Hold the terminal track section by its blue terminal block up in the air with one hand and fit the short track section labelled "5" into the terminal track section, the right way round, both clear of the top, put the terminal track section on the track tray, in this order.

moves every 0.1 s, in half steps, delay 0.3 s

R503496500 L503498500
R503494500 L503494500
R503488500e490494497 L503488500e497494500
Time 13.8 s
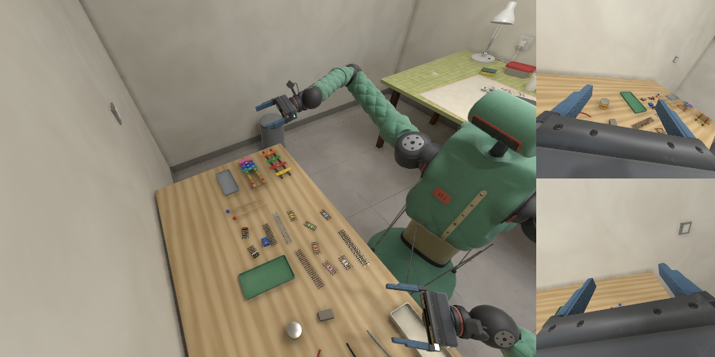C547 R481635455407513467465489593110e600657575 L561676291402507518517488598110e714722221

R504478501e491484498 L503480500e497484500
R506468499e491472498 L504468501e497474500
R506460499e490466497 L504462501e497466500
R503452500e488460496 L503452500e496458499
R503446500e488458496 L503446500e493454499
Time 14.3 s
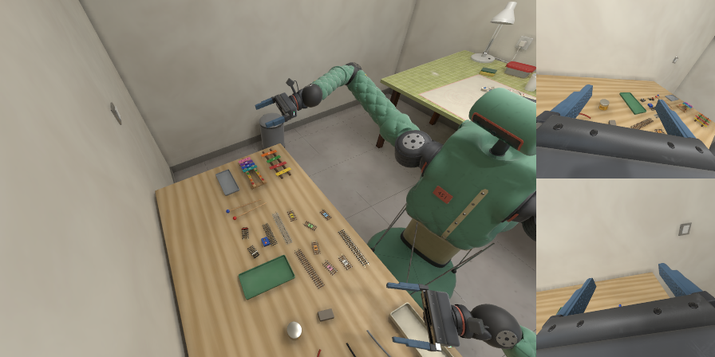C547 R481632455407513467465489593110e600655575 L561674291402507518517488598110e714720221

R503446500e488458496 L503446500e493454499
R503450500e490460497 L503454500e497458500
R503454500e490460497 L503456500e497460500
R504454501e490460497 L503456500e497460500
R504452501e490460497 L503454500e497458500
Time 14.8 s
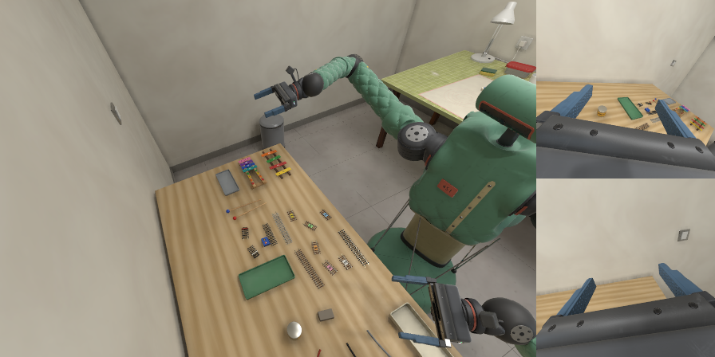C547 R481619455407513467465489593110e600642575 L561660291402507518517488598110e714707221

R503452500e490458497 L503452500e497458500
R504450498e488456496 L503450500e497458500
R504450498e490456497 L503450500e497456500
R506452499e490456497 L504454498e497456500
R504456501e490460497 L506458499e497460500
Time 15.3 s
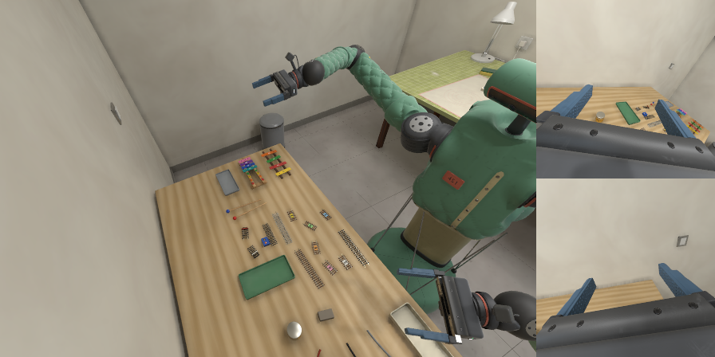C547 R481608455407513467465489593110e600631575 L561649291402507518517488598110e714695221

R503456500e490464497 L504458501e496464502
R503452500e487462497 L503454500e494460501
R503454500e490460497 L503456500e496458502
R504454501e490460497 L503456500e497460500
R506456499e490460497 L503456500e496460502
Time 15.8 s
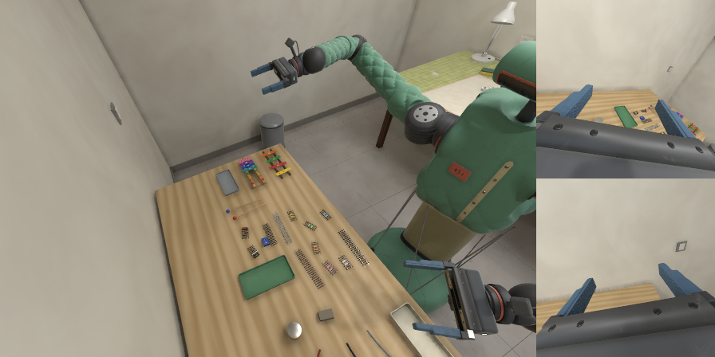C547 R481596455407513467465489593110e600620575 L561638291402507518517488598110e714684221

R504450498e488456496 L503450500e494456501
R504452498e488458496 L503452500e496458499
R503456500e488462496 L504458498e497462500
R504460501e488466499 L506462499e497466500
R504458501e487466497 L504458501e496464502
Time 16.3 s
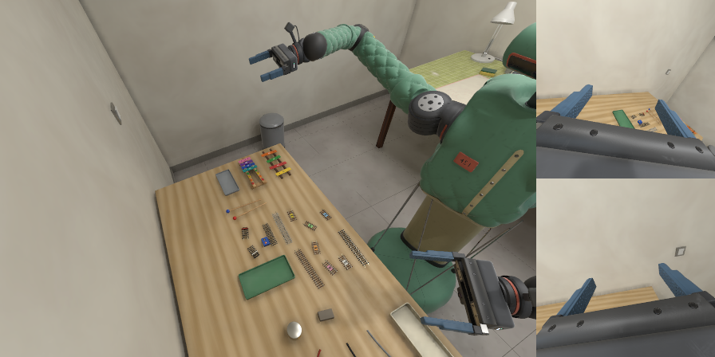C547 R481586455407513467465489593110e600611575 L561627291402507518517488598110e714675221

R504454501e487460497 L503454500e494458501
R503452500e488456496 L503454500e497456500
R504454498e488458496 L503454500e497458500
R506458499e490460497 L504458501e496462502
R506466499e491464498 L504468498e500468503
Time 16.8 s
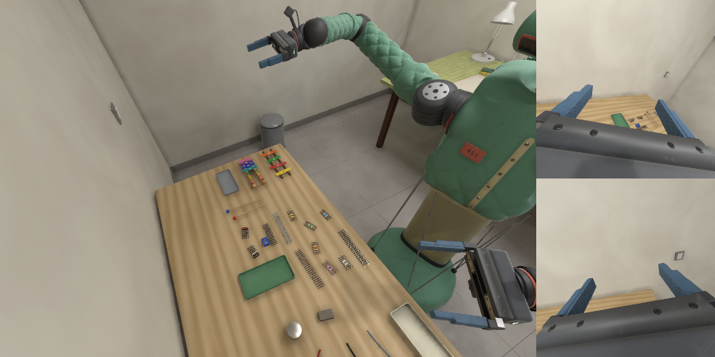C547 R481575455407513467465489593110e601598575 L561616291402507518517488598110e714662221

R504476501e490476497 L504478498e499478502
R504486498e487490497 L503488500e493490502
hold
L503496500
hold
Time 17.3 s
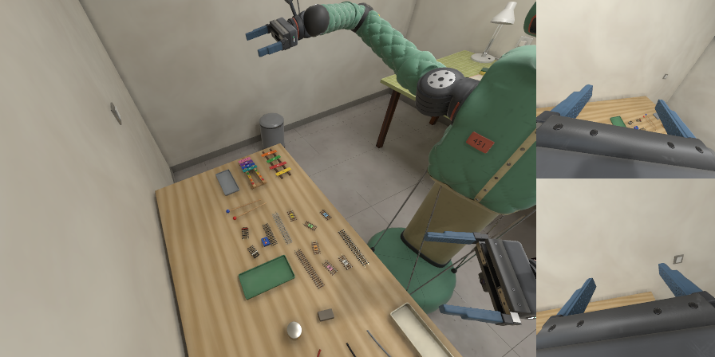C547 R481568455407513467465489593110e601590575 L561609291402507518517488598110e715655221

hold
R506496499 L504496501
R507504498497500498500 L498504506501500498500
R508514493492500491500 L490514515501498496500
R513532487486498482500 L476528527499496492500
R515546481481498475500 L466540537500496487500
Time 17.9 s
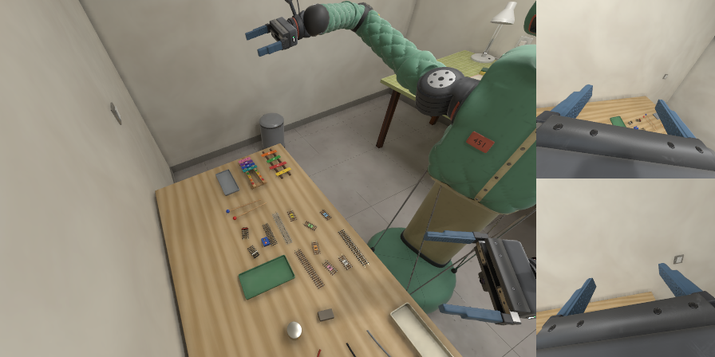C547 R481568454407513467465489593110e601590575 L561609291402507518517488598110e714655221

R517556478478500473500e478512495 L460550545501496486500
R519558476478502470460e472514493 L460550547500496484460
R521558476478502467460e474514495 L460552547501494483460
R524558476478502467460 L460550547501494483460
R524560476479504468460 L460552547500494484463
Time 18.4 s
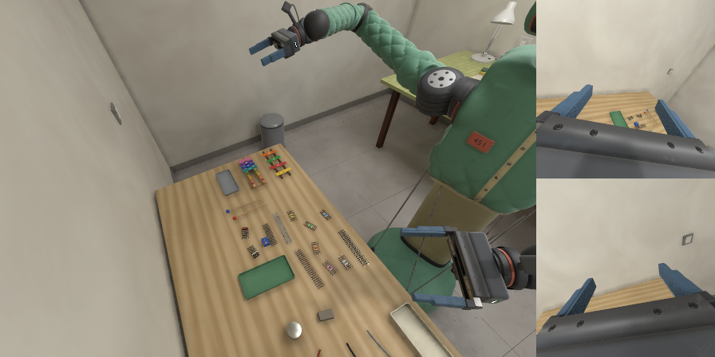C547 R484578451410524464465508593110e600590575 L554618298402515516514487598110e702660223

R521560476479506468468 L460550547500494484500
R521560476479506465500 L457552548501494483500e418526533
R521558476480508467500 L457552548501494483500e418526537
R521558476480508467500 L459552549500494484500
R523558477482510468500 L460550547500494484500
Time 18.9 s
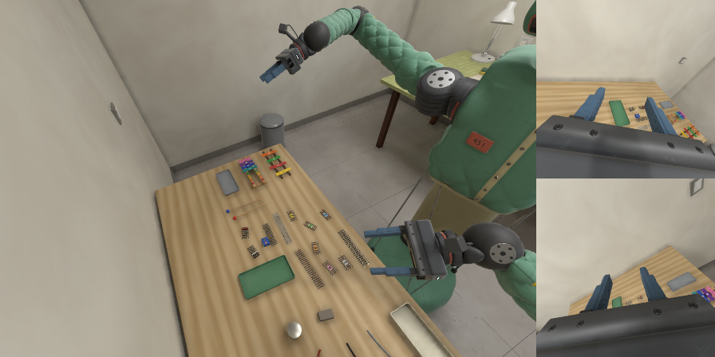C547 R489596444419543460476538589046e596592574 L541633312405531510506485599058e677667230

R523558477483510466500 L460552550501494486500
R524560476483512466500e459522488 L460552547501494486500
R523558477484512465500e459522488 L460552547501494483500
R523558477486514466500 L460550547501494483500
R522558479486514466500 L460552547500494484500
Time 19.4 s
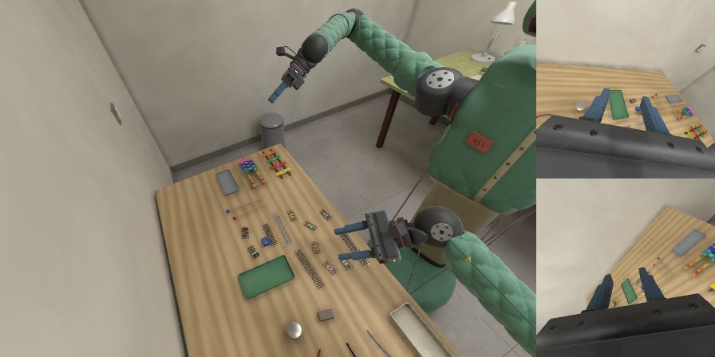C547 R493613438432559458498556583046e590595572 L529648325410544506498484599054e659672240

R523558477488516467500 L461550546500494484500e434518552
R523556477489516466500 L460548547500492484500
R524558476489516466500 L460550547500492484500
R523560477489518466500 L459552549500494484500
R523556477490518467500 L460550547500494484500
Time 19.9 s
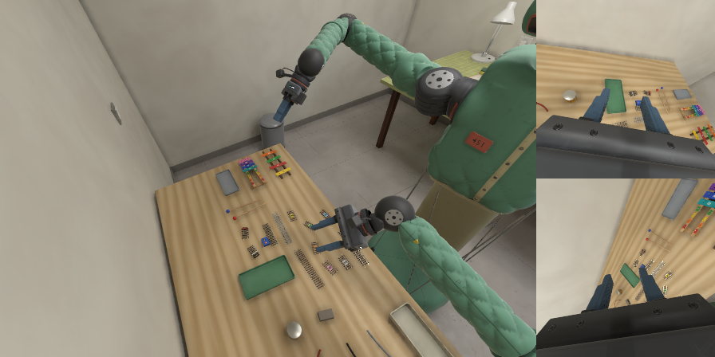C547 R498629433446573458526563573046e582598569 L517662337418557501491484598054e642675252

R524556476493518467500 L460550547500492484500
R523558477494520465500 L461550546498492486500
R525556479496520466500 L461550546498494486500e446512565
R525556479496520466500 L462550549501494486500e447514570
R525556479498522468500 L460548550501492486500e446510572
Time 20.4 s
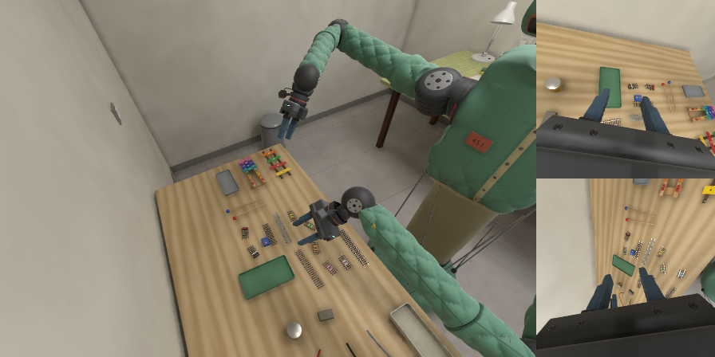C547 R503645427463583459556555562046e573602565 L506676349427568496482486597054e627677265

R522556479499522469500 L461548546498492486500e447504570
R523556477499522469500 L462550549498492486500e449504574
R523556477500522467500 L461550546500492484500e451502576
R525556479502522468500 L463552544500492484500e455504577
R525556479504522470500 L464554536498494486500
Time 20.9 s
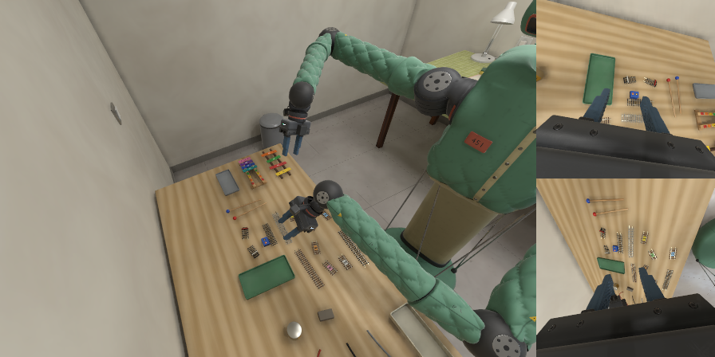C547 R508661422482591462581536547046e563609560 L494690361437577491474490596054e615679282

R525554479505524468500 L467558525498494486500
R523554477505524468500 L469560511498492486500
R523554477506522469500 L470564499498492486500
R523554480508522471500 L473566492500492487500
R525554479511524470500 L480560490499494489500
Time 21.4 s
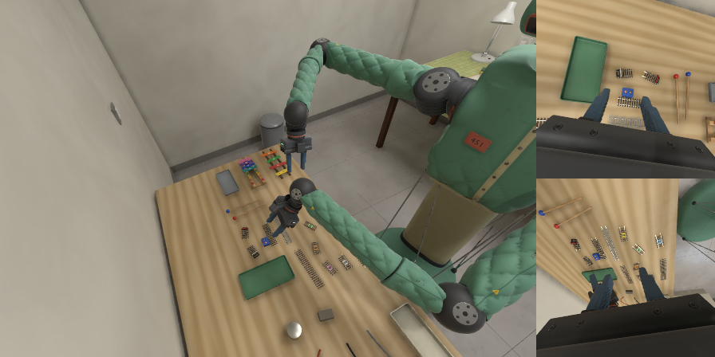C547 R514676416501594466595509529046e554617553 L484706370449585486467495594054e606680297

R523554480512524471500 L486546489499494492500
R523552480512522471500 L491528493499496494500
R522550482511522473500 L494516495
R519544482510518477500 L498504499
R516534487509514482500 L503498500500500500500
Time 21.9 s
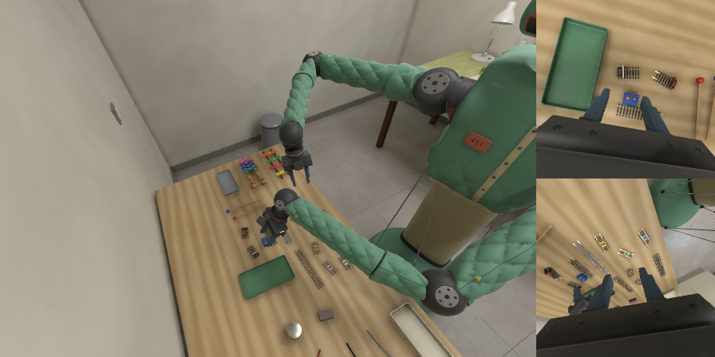C547 R519691411520594472598481508046e546628545 L477722369459590483461500592054e603681305

R513522490507510488500
R508512493505506494500
L503496500
R503498500
R502496501500500500500
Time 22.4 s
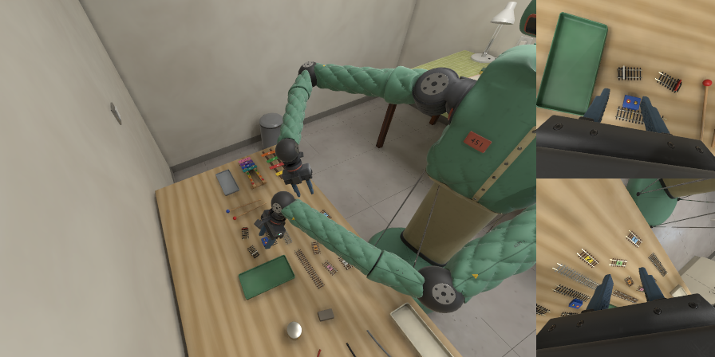C547 R522701408532592476593465493046e542634540 L477723368460590483460500592054e603681305

R503496500
hold
hold
L503494500
R506494499 L506492499
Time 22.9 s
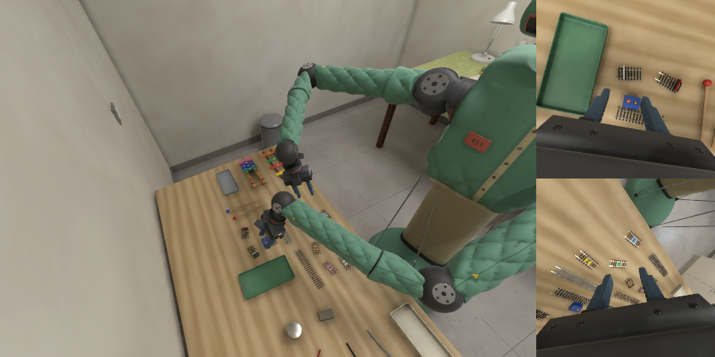C547 R523702407533591477593464492046e542635540 L477723368460590483460500592054e603681305

hold
R506494499
hold
hold
L503508510
L502520520500502500500
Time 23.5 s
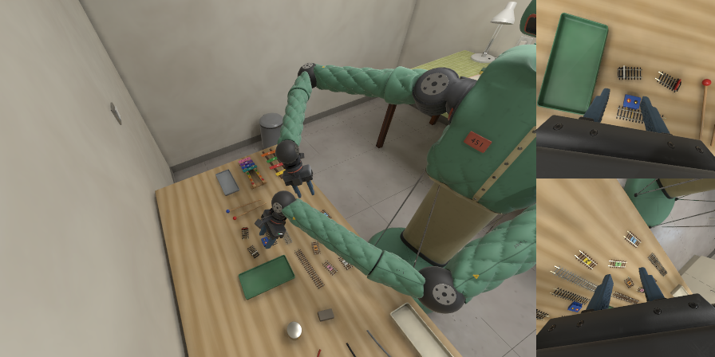C547 R523701407533591477593464492046e542635540 L477723368460590483460500592054e603681305

L502534527501504498500
L503538525
L504538518
L503530505
L503520500
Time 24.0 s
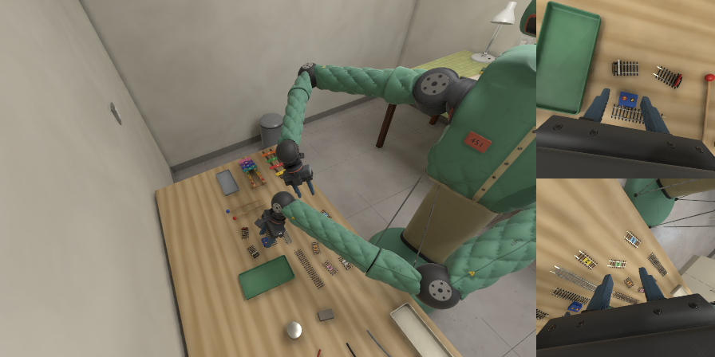C547 R523701407533591477593464492046e542635540 L477728372461590484462500592054e603683308

L503510500
L503502500
hold
hold
hold
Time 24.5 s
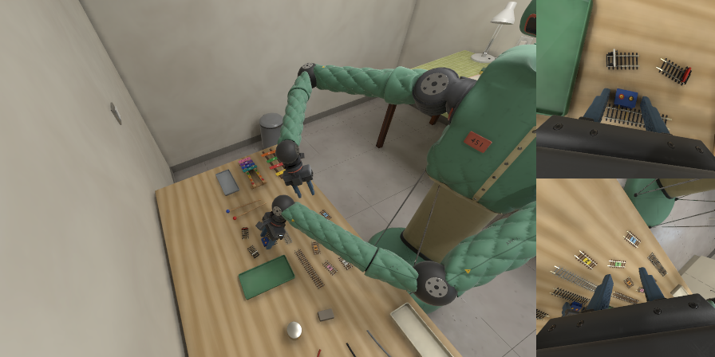C547 R523701407533591477593464492046e542635540 L477735374461590484462500592054e603686311

L503496500500500500460
L503496500500500500460
L503496500500500500460
L503496500500500500490
R501498498501504498500 L503488500500500500490
R502500497503508500500 L503474500499500502490
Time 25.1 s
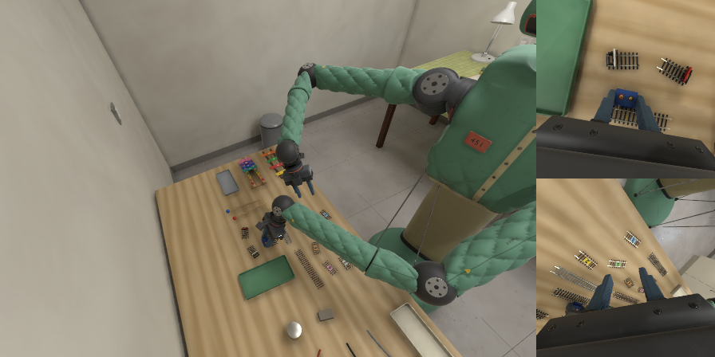C547 R523701407533591477593464492046e542635540 L477735374461591484462500592035e603686311

R505502494505514497500e492506491 L504450498
R506504489509522495500e487506484 L505426494500498500500
R506508487512530491500e486514482 L508422473501494498500
R507510485512534491500 L512440446500486500500
R508512483512534491500 L519464418500482500500
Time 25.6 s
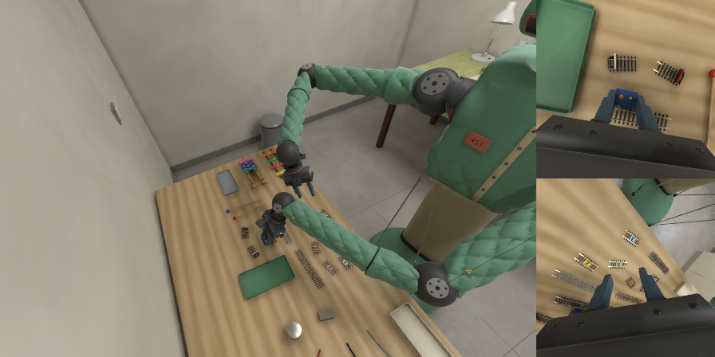C547 R523702406533591477591462481046e541635539 L477727373460590483462500592035e602683309

R506510482512534491500 L521478402500480500500
R506510482512534491500 L525488390500478500500
R507510485512534491500 L524492392500478500500
R507510485513536493500 L525490387500478500500
R506510487513534493500 L525490390500478500500
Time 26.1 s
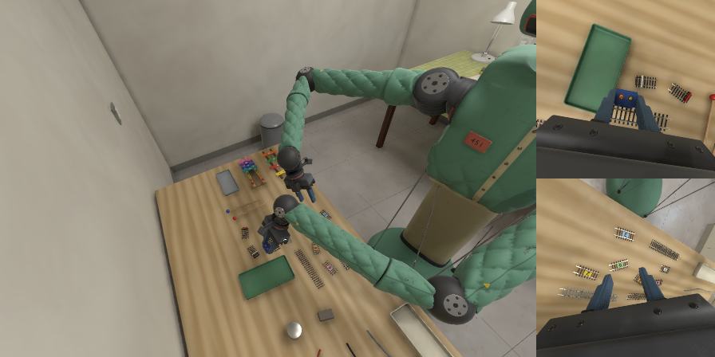C547 R524706402534591477577459451046e539639535 L481718353463590478448500585035e607681296

R507510485512534491500 L525490390500478500500
R507510485513534490500 L526492393498478499500e524504466
R505510484513536490500 L523490403500480500500
R505510484512536491500 L520492419500484500500
R506512487512534491500 L515492443500488500500
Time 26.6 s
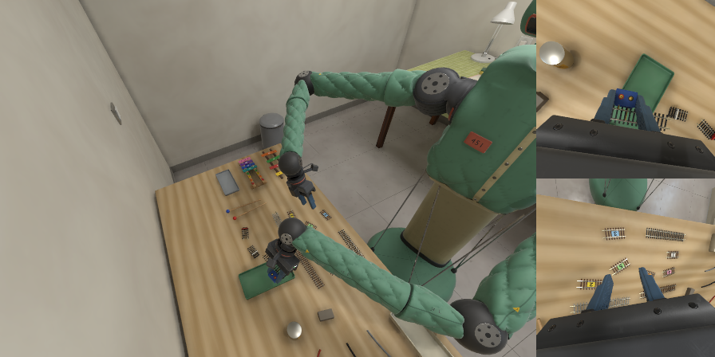C547 R525709398534591477554461425046e537642532 L487716324469590471432500573035e616681281

R506512487512534491500 L510494462500492500500
R506512487512534491500 L506496479500496500500
R507510488512534491500
R509512489513532493500
R509512489513534493500e489512481
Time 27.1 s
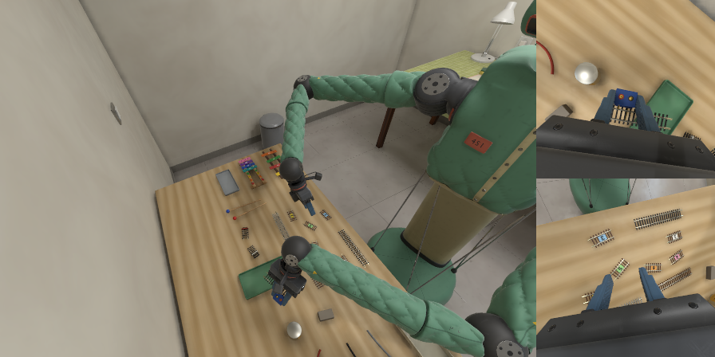C547 R526713394534591476524468409046e535645529 L490715310472591469425500566035e621681275

R509512489512536491500
R507512491512536491500
R509516492513534490500
R509514492512534491500 L503496500
R509514492512534491500
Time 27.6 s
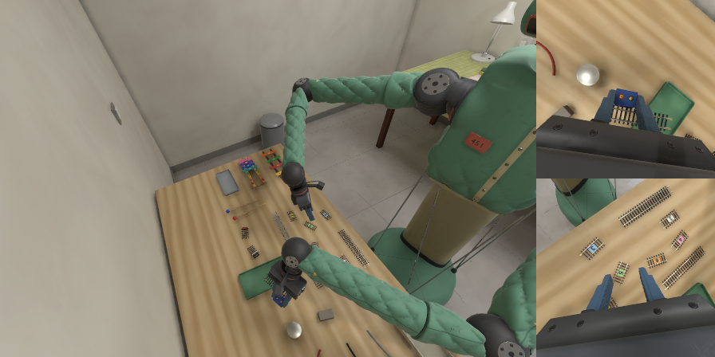C547 R528717392533591477493478403046e534647527 L491715310472591468425500566035e621681275

R509514495512534491500
R508516496512534491500
R508516496513534493500
R508514496512530491500
R508510496509524495500
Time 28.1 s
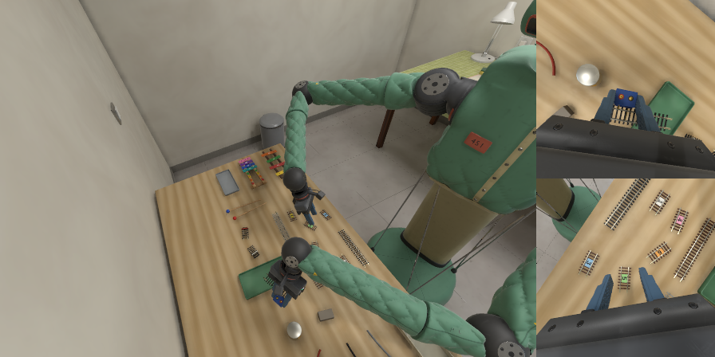C547 R529722390534591476462490408046e534650525 L490715310472591468425500566035e621681275

R507506498507518495500
R507502498504512498500
R504500498503508500500
hold
hold
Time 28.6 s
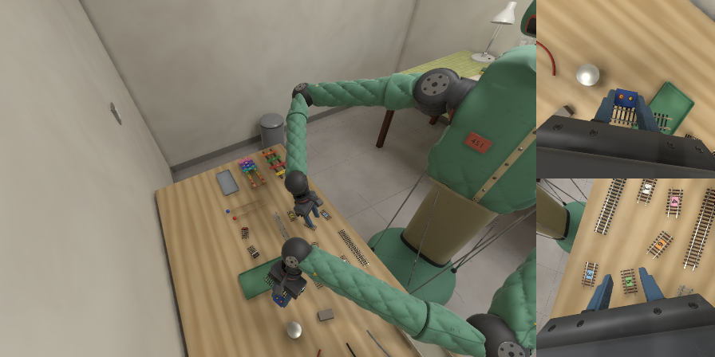C547 R530725389534591477444500417046e534652524 L490715310472591468425500566035e621681275

hold
R503508500
R503518500
R503530500
R503536500500502500500
R503536500
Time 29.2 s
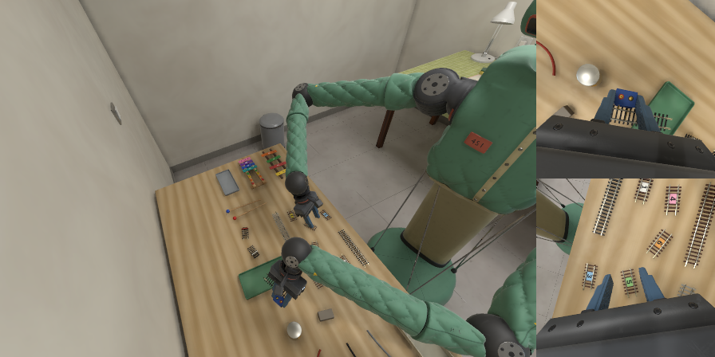C547 R530726389533591477442500418046e534652524 L491715310472591468425500566035e621681275

R503528500e496510489
R503518500
R500508500
R503504500
hold
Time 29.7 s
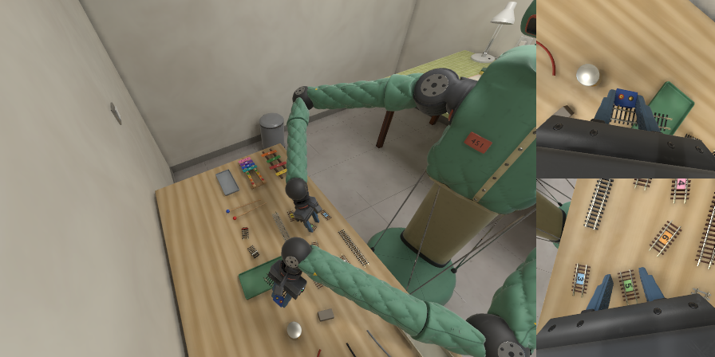C547 R531735389534591476442500419046e534655523 L490715310472591468425500566035e621681275

hold
R502500501
R502498501500502500460
R503498500500502500460
R503498500500500500460
R503498500500500500471
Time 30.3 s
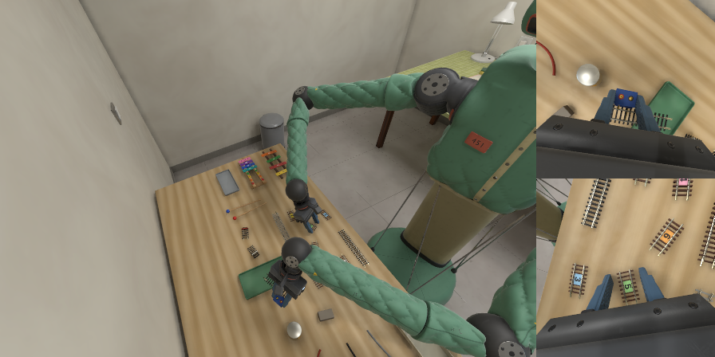C547 R530736389533591476442500419046e534655523 L491715310472591468425500566035e621681275

R503496500
R503484500
R503466500
R497440498
R489424494
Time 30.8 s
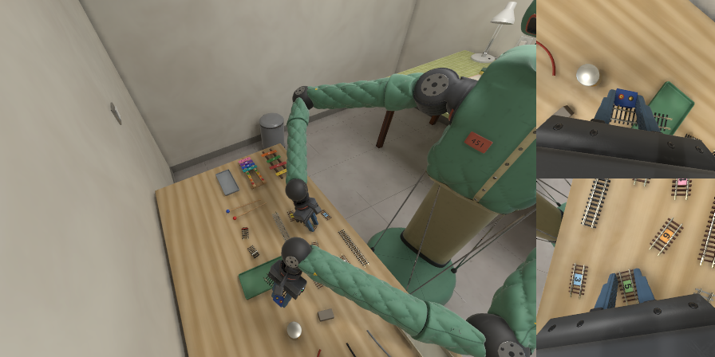C547 R530735389533591476441500419029e534655523 L490715310472591468425500566035e621681275

R465432483
R440456473500502500500
R420474463
R407482460500504500500
R405486459e467518436
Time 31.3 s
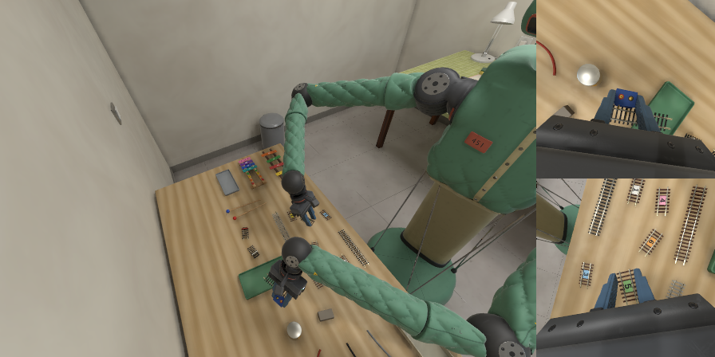C547 R523721386533591476441500419029e532652521 L491715310472591468425500566035e621681275

R405486459500504503500
R407484457500504503500
R405484456
R410488452500504500500
R412488446
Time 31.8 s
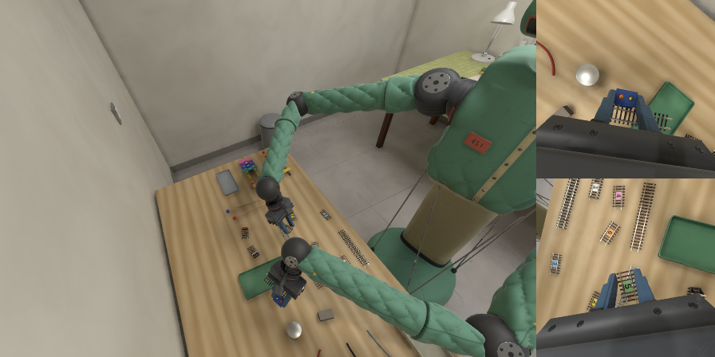C547 R498718375533591475438500421029e525655507 L490715310472591468425500566035e621681275

R420490437500504503500
R428492430500504503500e469514397
R439496422500504503500e471512391
R449496419500504503500e476512392
R467496423e482512400
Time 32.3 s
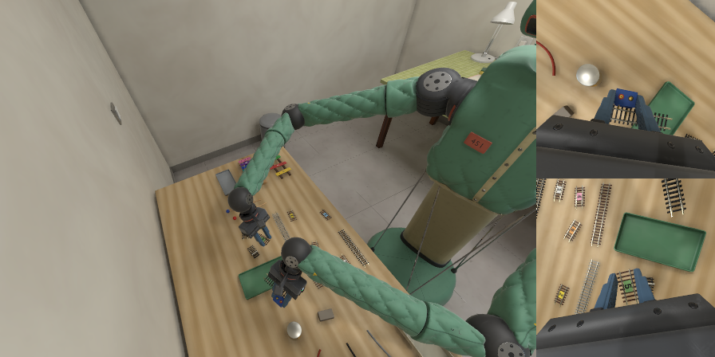C547 R476716360533591474436501423029e518659487 L490715310472591468425500566035e621681275

R484496434500502503500
R505496448
R519496459
R525496469500502500500
R527498473
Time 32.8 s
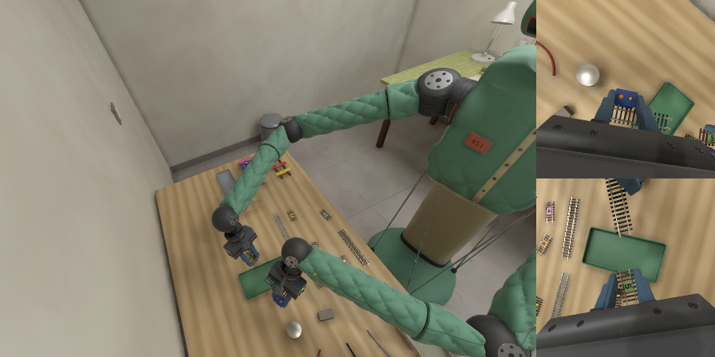C547 R468716342531591474435501424029e514660468 L490715310472591468425500566035e621681275

R525498479
R521496483
R513496490
R511496493
hold
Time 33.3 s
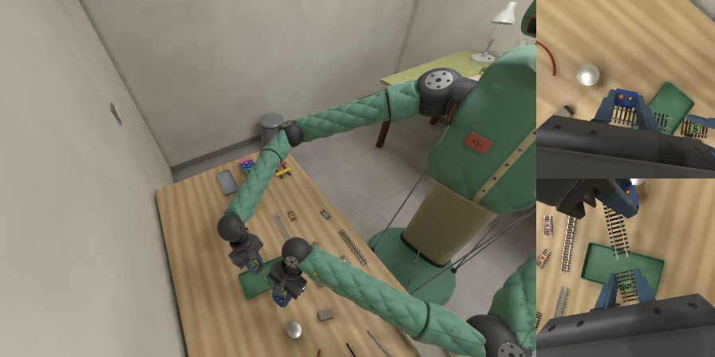C547 R474716336531591474434501425029e514662464 L491715310472591468425500566035e621681275

hold
hold
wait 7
R504496498499502502500
R507498495
R508498493499502502500
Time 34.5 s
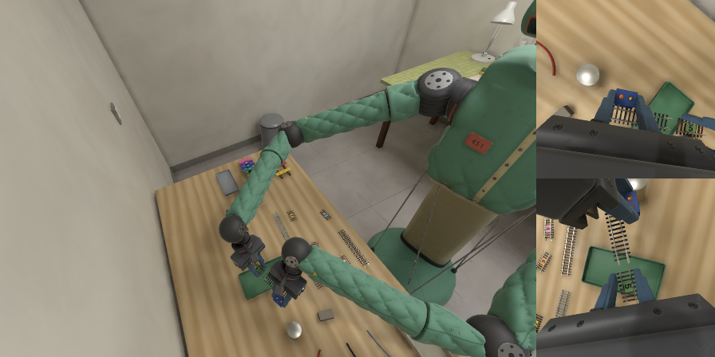C547 R475716335531591473434501425029e514662464 L490715310472591468425500566035e621681275

R508498493
R509496495
R509496495
R508496496
R507496495
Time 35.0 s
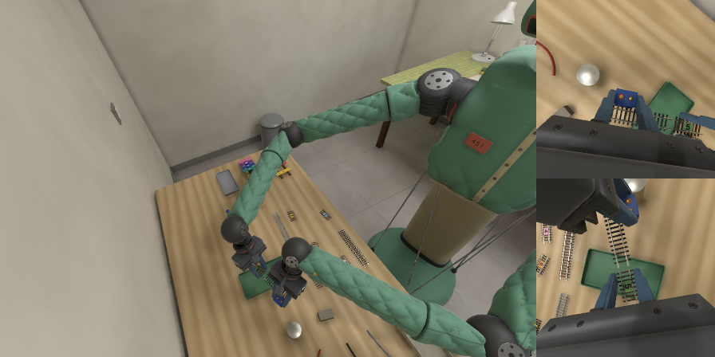C547 R476716334530591472433499426029e514662464 L491715310472591468425500566035e621681275

R507496495
R509496495
R511496493
R511496493
R512496491
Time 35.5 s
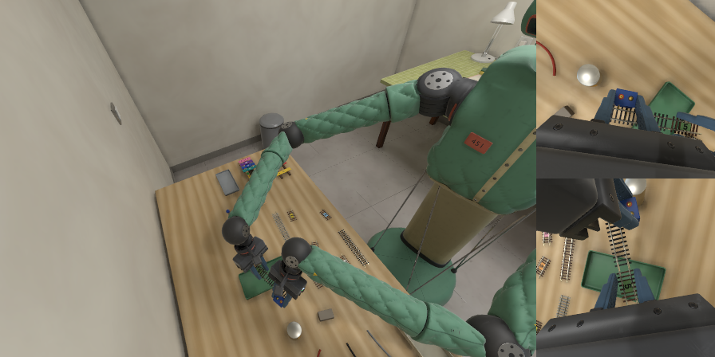C547 R477716333530591473433500426029e514663463 L491715310472591468425500566035e621681275

R512496491
R513496490
R513496490
hold
hold
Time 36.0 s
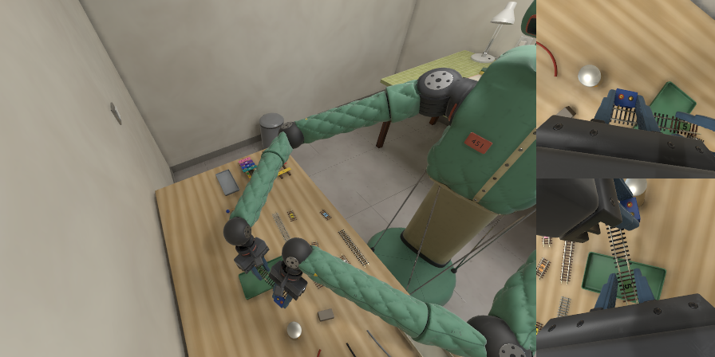C547 R478716332529592473433500426029e514663463 L491715309472591468426501567035e621681275

R504494498
R503494500
R502496501
R500496503
hold
R500496503
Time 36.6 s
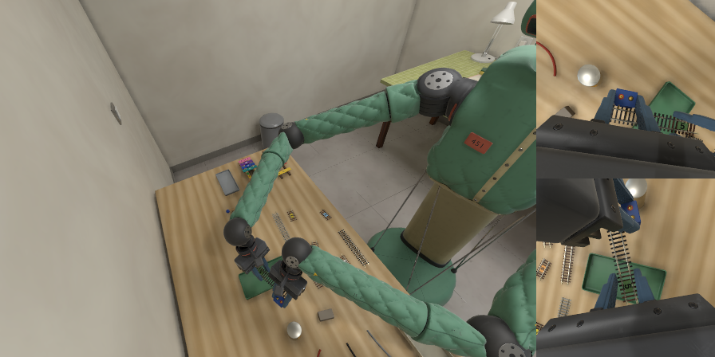C547 R478716332530591473433500426029e514663463 L491715310472591468425500567035e621681275

hold
hold
hold
R503496500
R503496500499500502517
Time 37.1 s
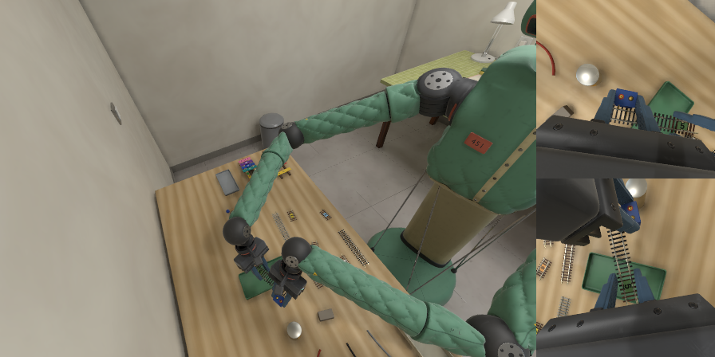C547 R478716332530591472433500426029e514663463 L490715310472591469425500566035e621681275

hold
hold
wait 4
R499484504e494492482
R493468509
R484448523
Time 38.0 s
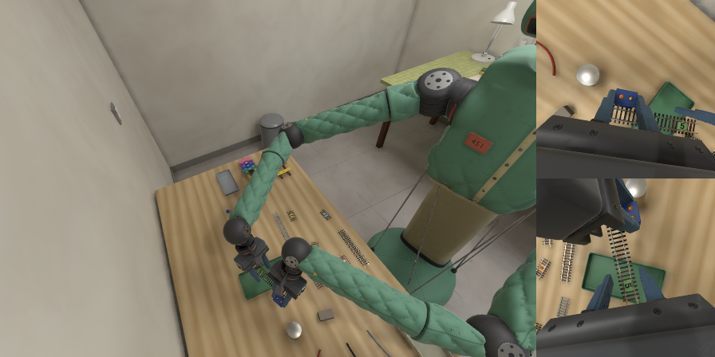C547 R478716332530591472433499426046e514663463 L491715310472591468425500566035e621681275

R478440541
R474450566 L503496505500496500500
R472468585 L503498512500488500500
R470480596 L504500524500480500500
R469482601e508484555 L506502531500472500500
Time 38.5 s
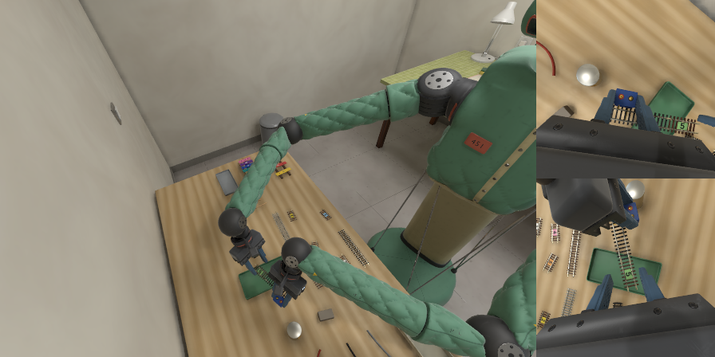C547 R473706338529591472433499426046e513657470 L491715310472591468425500566035e621681276

R472484597e508480552 L506502535500468500500
R469482601e510484551 L507502536500464500500
R473484596e511490544 L506502538500464500500
R473482593 L506502538501464498500
R477484578 L506502538501464498500
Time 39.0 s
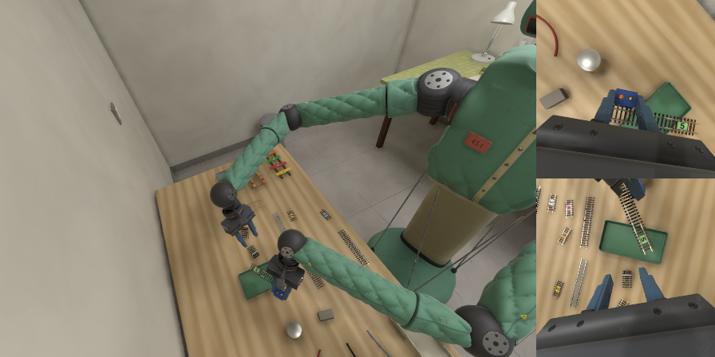C547 R465702364530591471433498426046e516652489 L491716317480591463412500548035e615684284

R481486564 L507502539500464500500
R491490541 L509504537500466500500
R495492526 L507506536502466501500
L506508535502464501500
R500496503 L507514533500464500500
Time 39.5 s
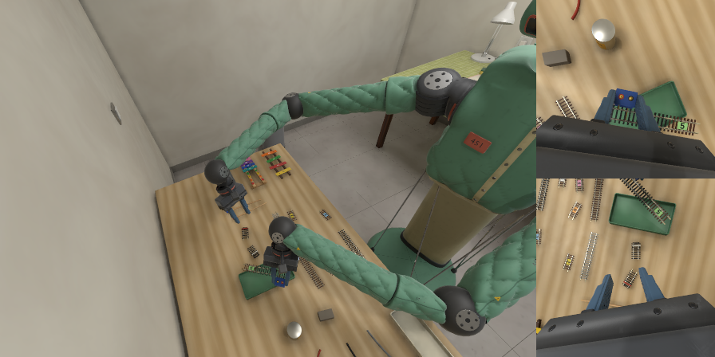C547 R458699384530591471433499426046e520649501 L492718327493591459401500517035e609686297

R503496500 L506520531500464500500
L507524526500466500500
L507528523502468501500
L506528518502472501500
L504530511502478501500
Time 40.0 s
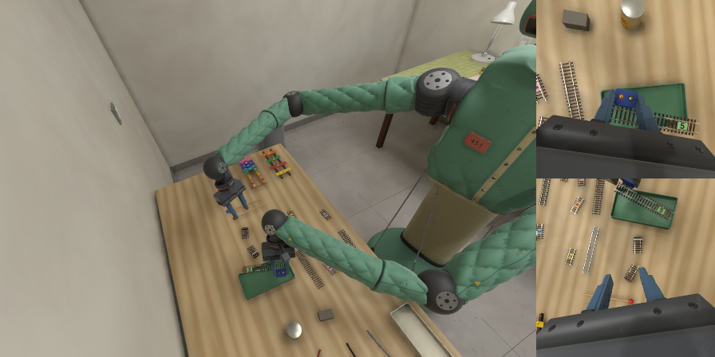C547 R457698387530591472433499426046e520648502 L493723336506591460401500485035e606689310

L503532505500488500500
L504528501500492500500
L504522501500494500500
L503512502502496501500
L503508500
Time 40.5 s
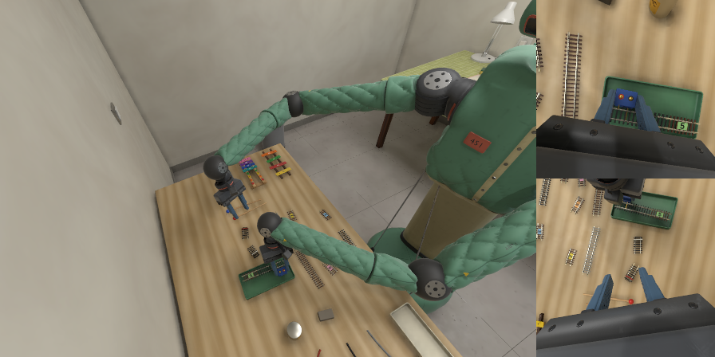C547 R457698386530591472433499426046e520648502 L493731339514592462406500466035e605692317

L503502500500498500500
hold
hold
hold
L503496500
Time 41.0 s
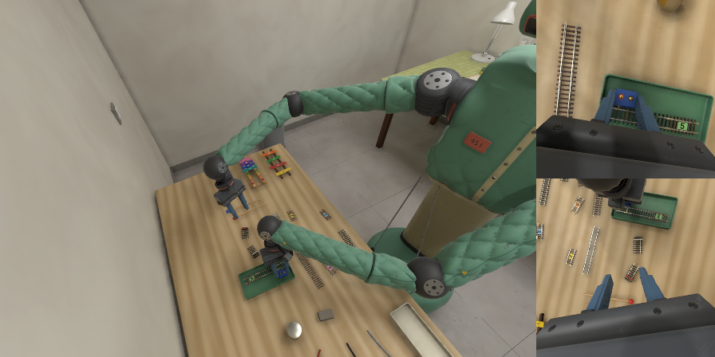C547 R457698387530591472433499426046e520648502 L493734339515592463407500463035e605693318

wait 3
L503496500500500500510
L503496500500500500507
hold
hold
L503492502
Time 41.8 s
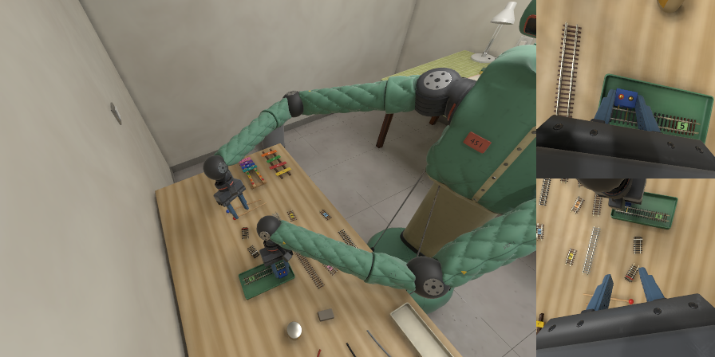C547 R457698386530591472433499426046e520648502 L493734339515592463407501463035e605692318

L502482507
L500464513e475464503
L500438520e467444490
L509424515500506503500e472440468
L532430502502518501500e493452438
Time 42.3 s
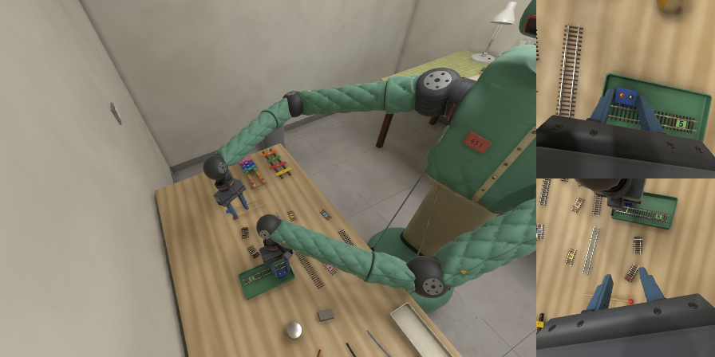C547 R457698386530591472433499426046e520648502 L493731341515592463407501463042e604691317

L554440484500530500500e511458409
L568448475501536498500e522464400
L573452471501536498500e528464403
R503496500 L572454473501534498500e527450404
L565458475501532498500e522436410
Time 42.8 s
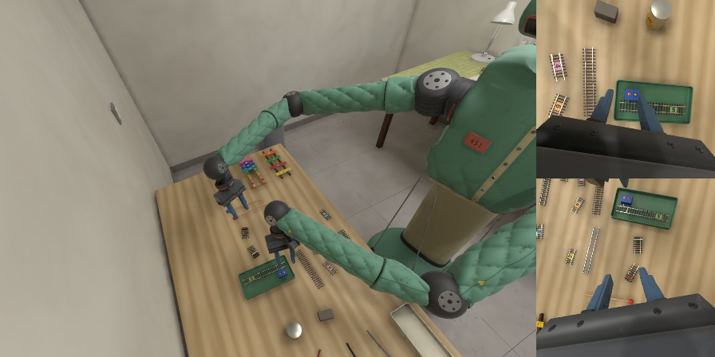C547 R457698386530591472433499426046e520648502 L502715340507592461402499481042e606680296

L554462479501528498500e515434426
L546470483501522498500e510442445
L531480489501514498500e504456465
L519488492501508498500e500470484
hold
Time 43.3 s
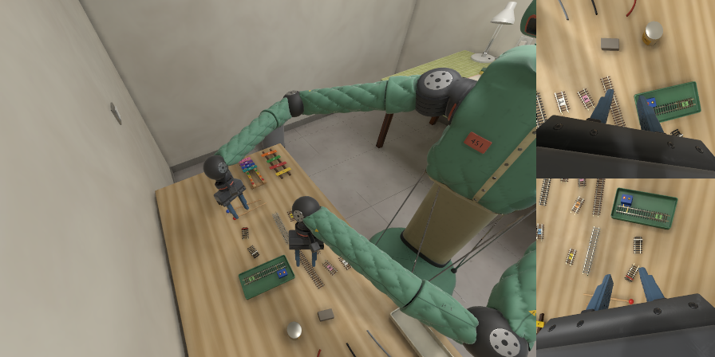C547 R457698386530591472433499426046e520648502 L517706335497592460400500507042e613665273

L504494498500500500500
hold
hold
L504498498
hold
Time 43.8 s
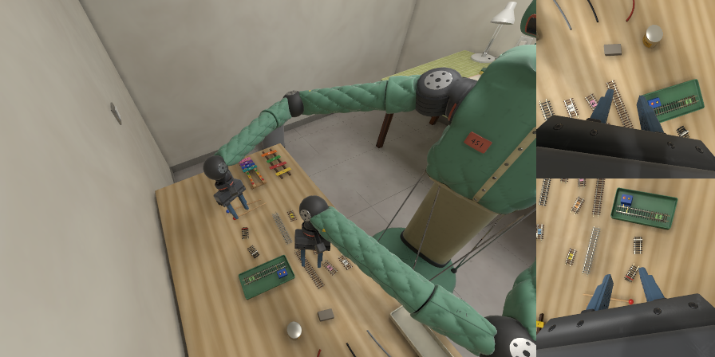C547 R457698386530591472433499426046e520648502 L519705334496592461401500511042e614661270

hold
hold
hold
hold
hold
hold
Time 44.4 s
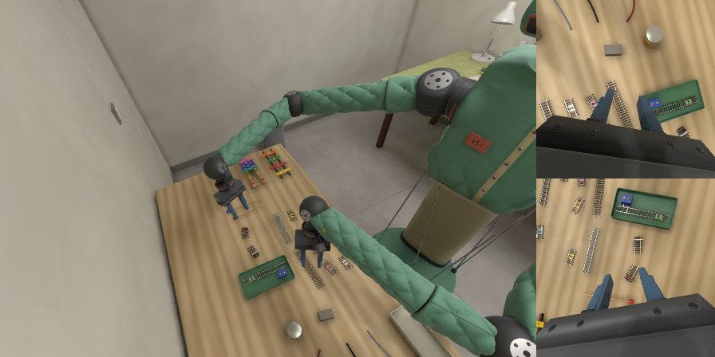C547 R457698386530591472433499426046e520648502 L519705334496592461401500511042e614661270

hold
hold
hold
hold
hold
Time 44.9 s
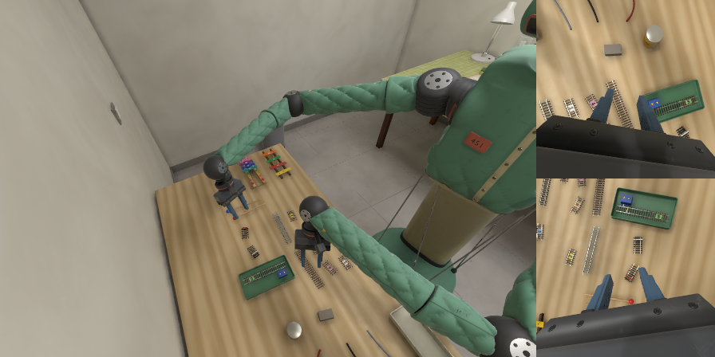C547 R457698386530591472433499426046e520648502 L519705334496592461401500511042e614661270

done
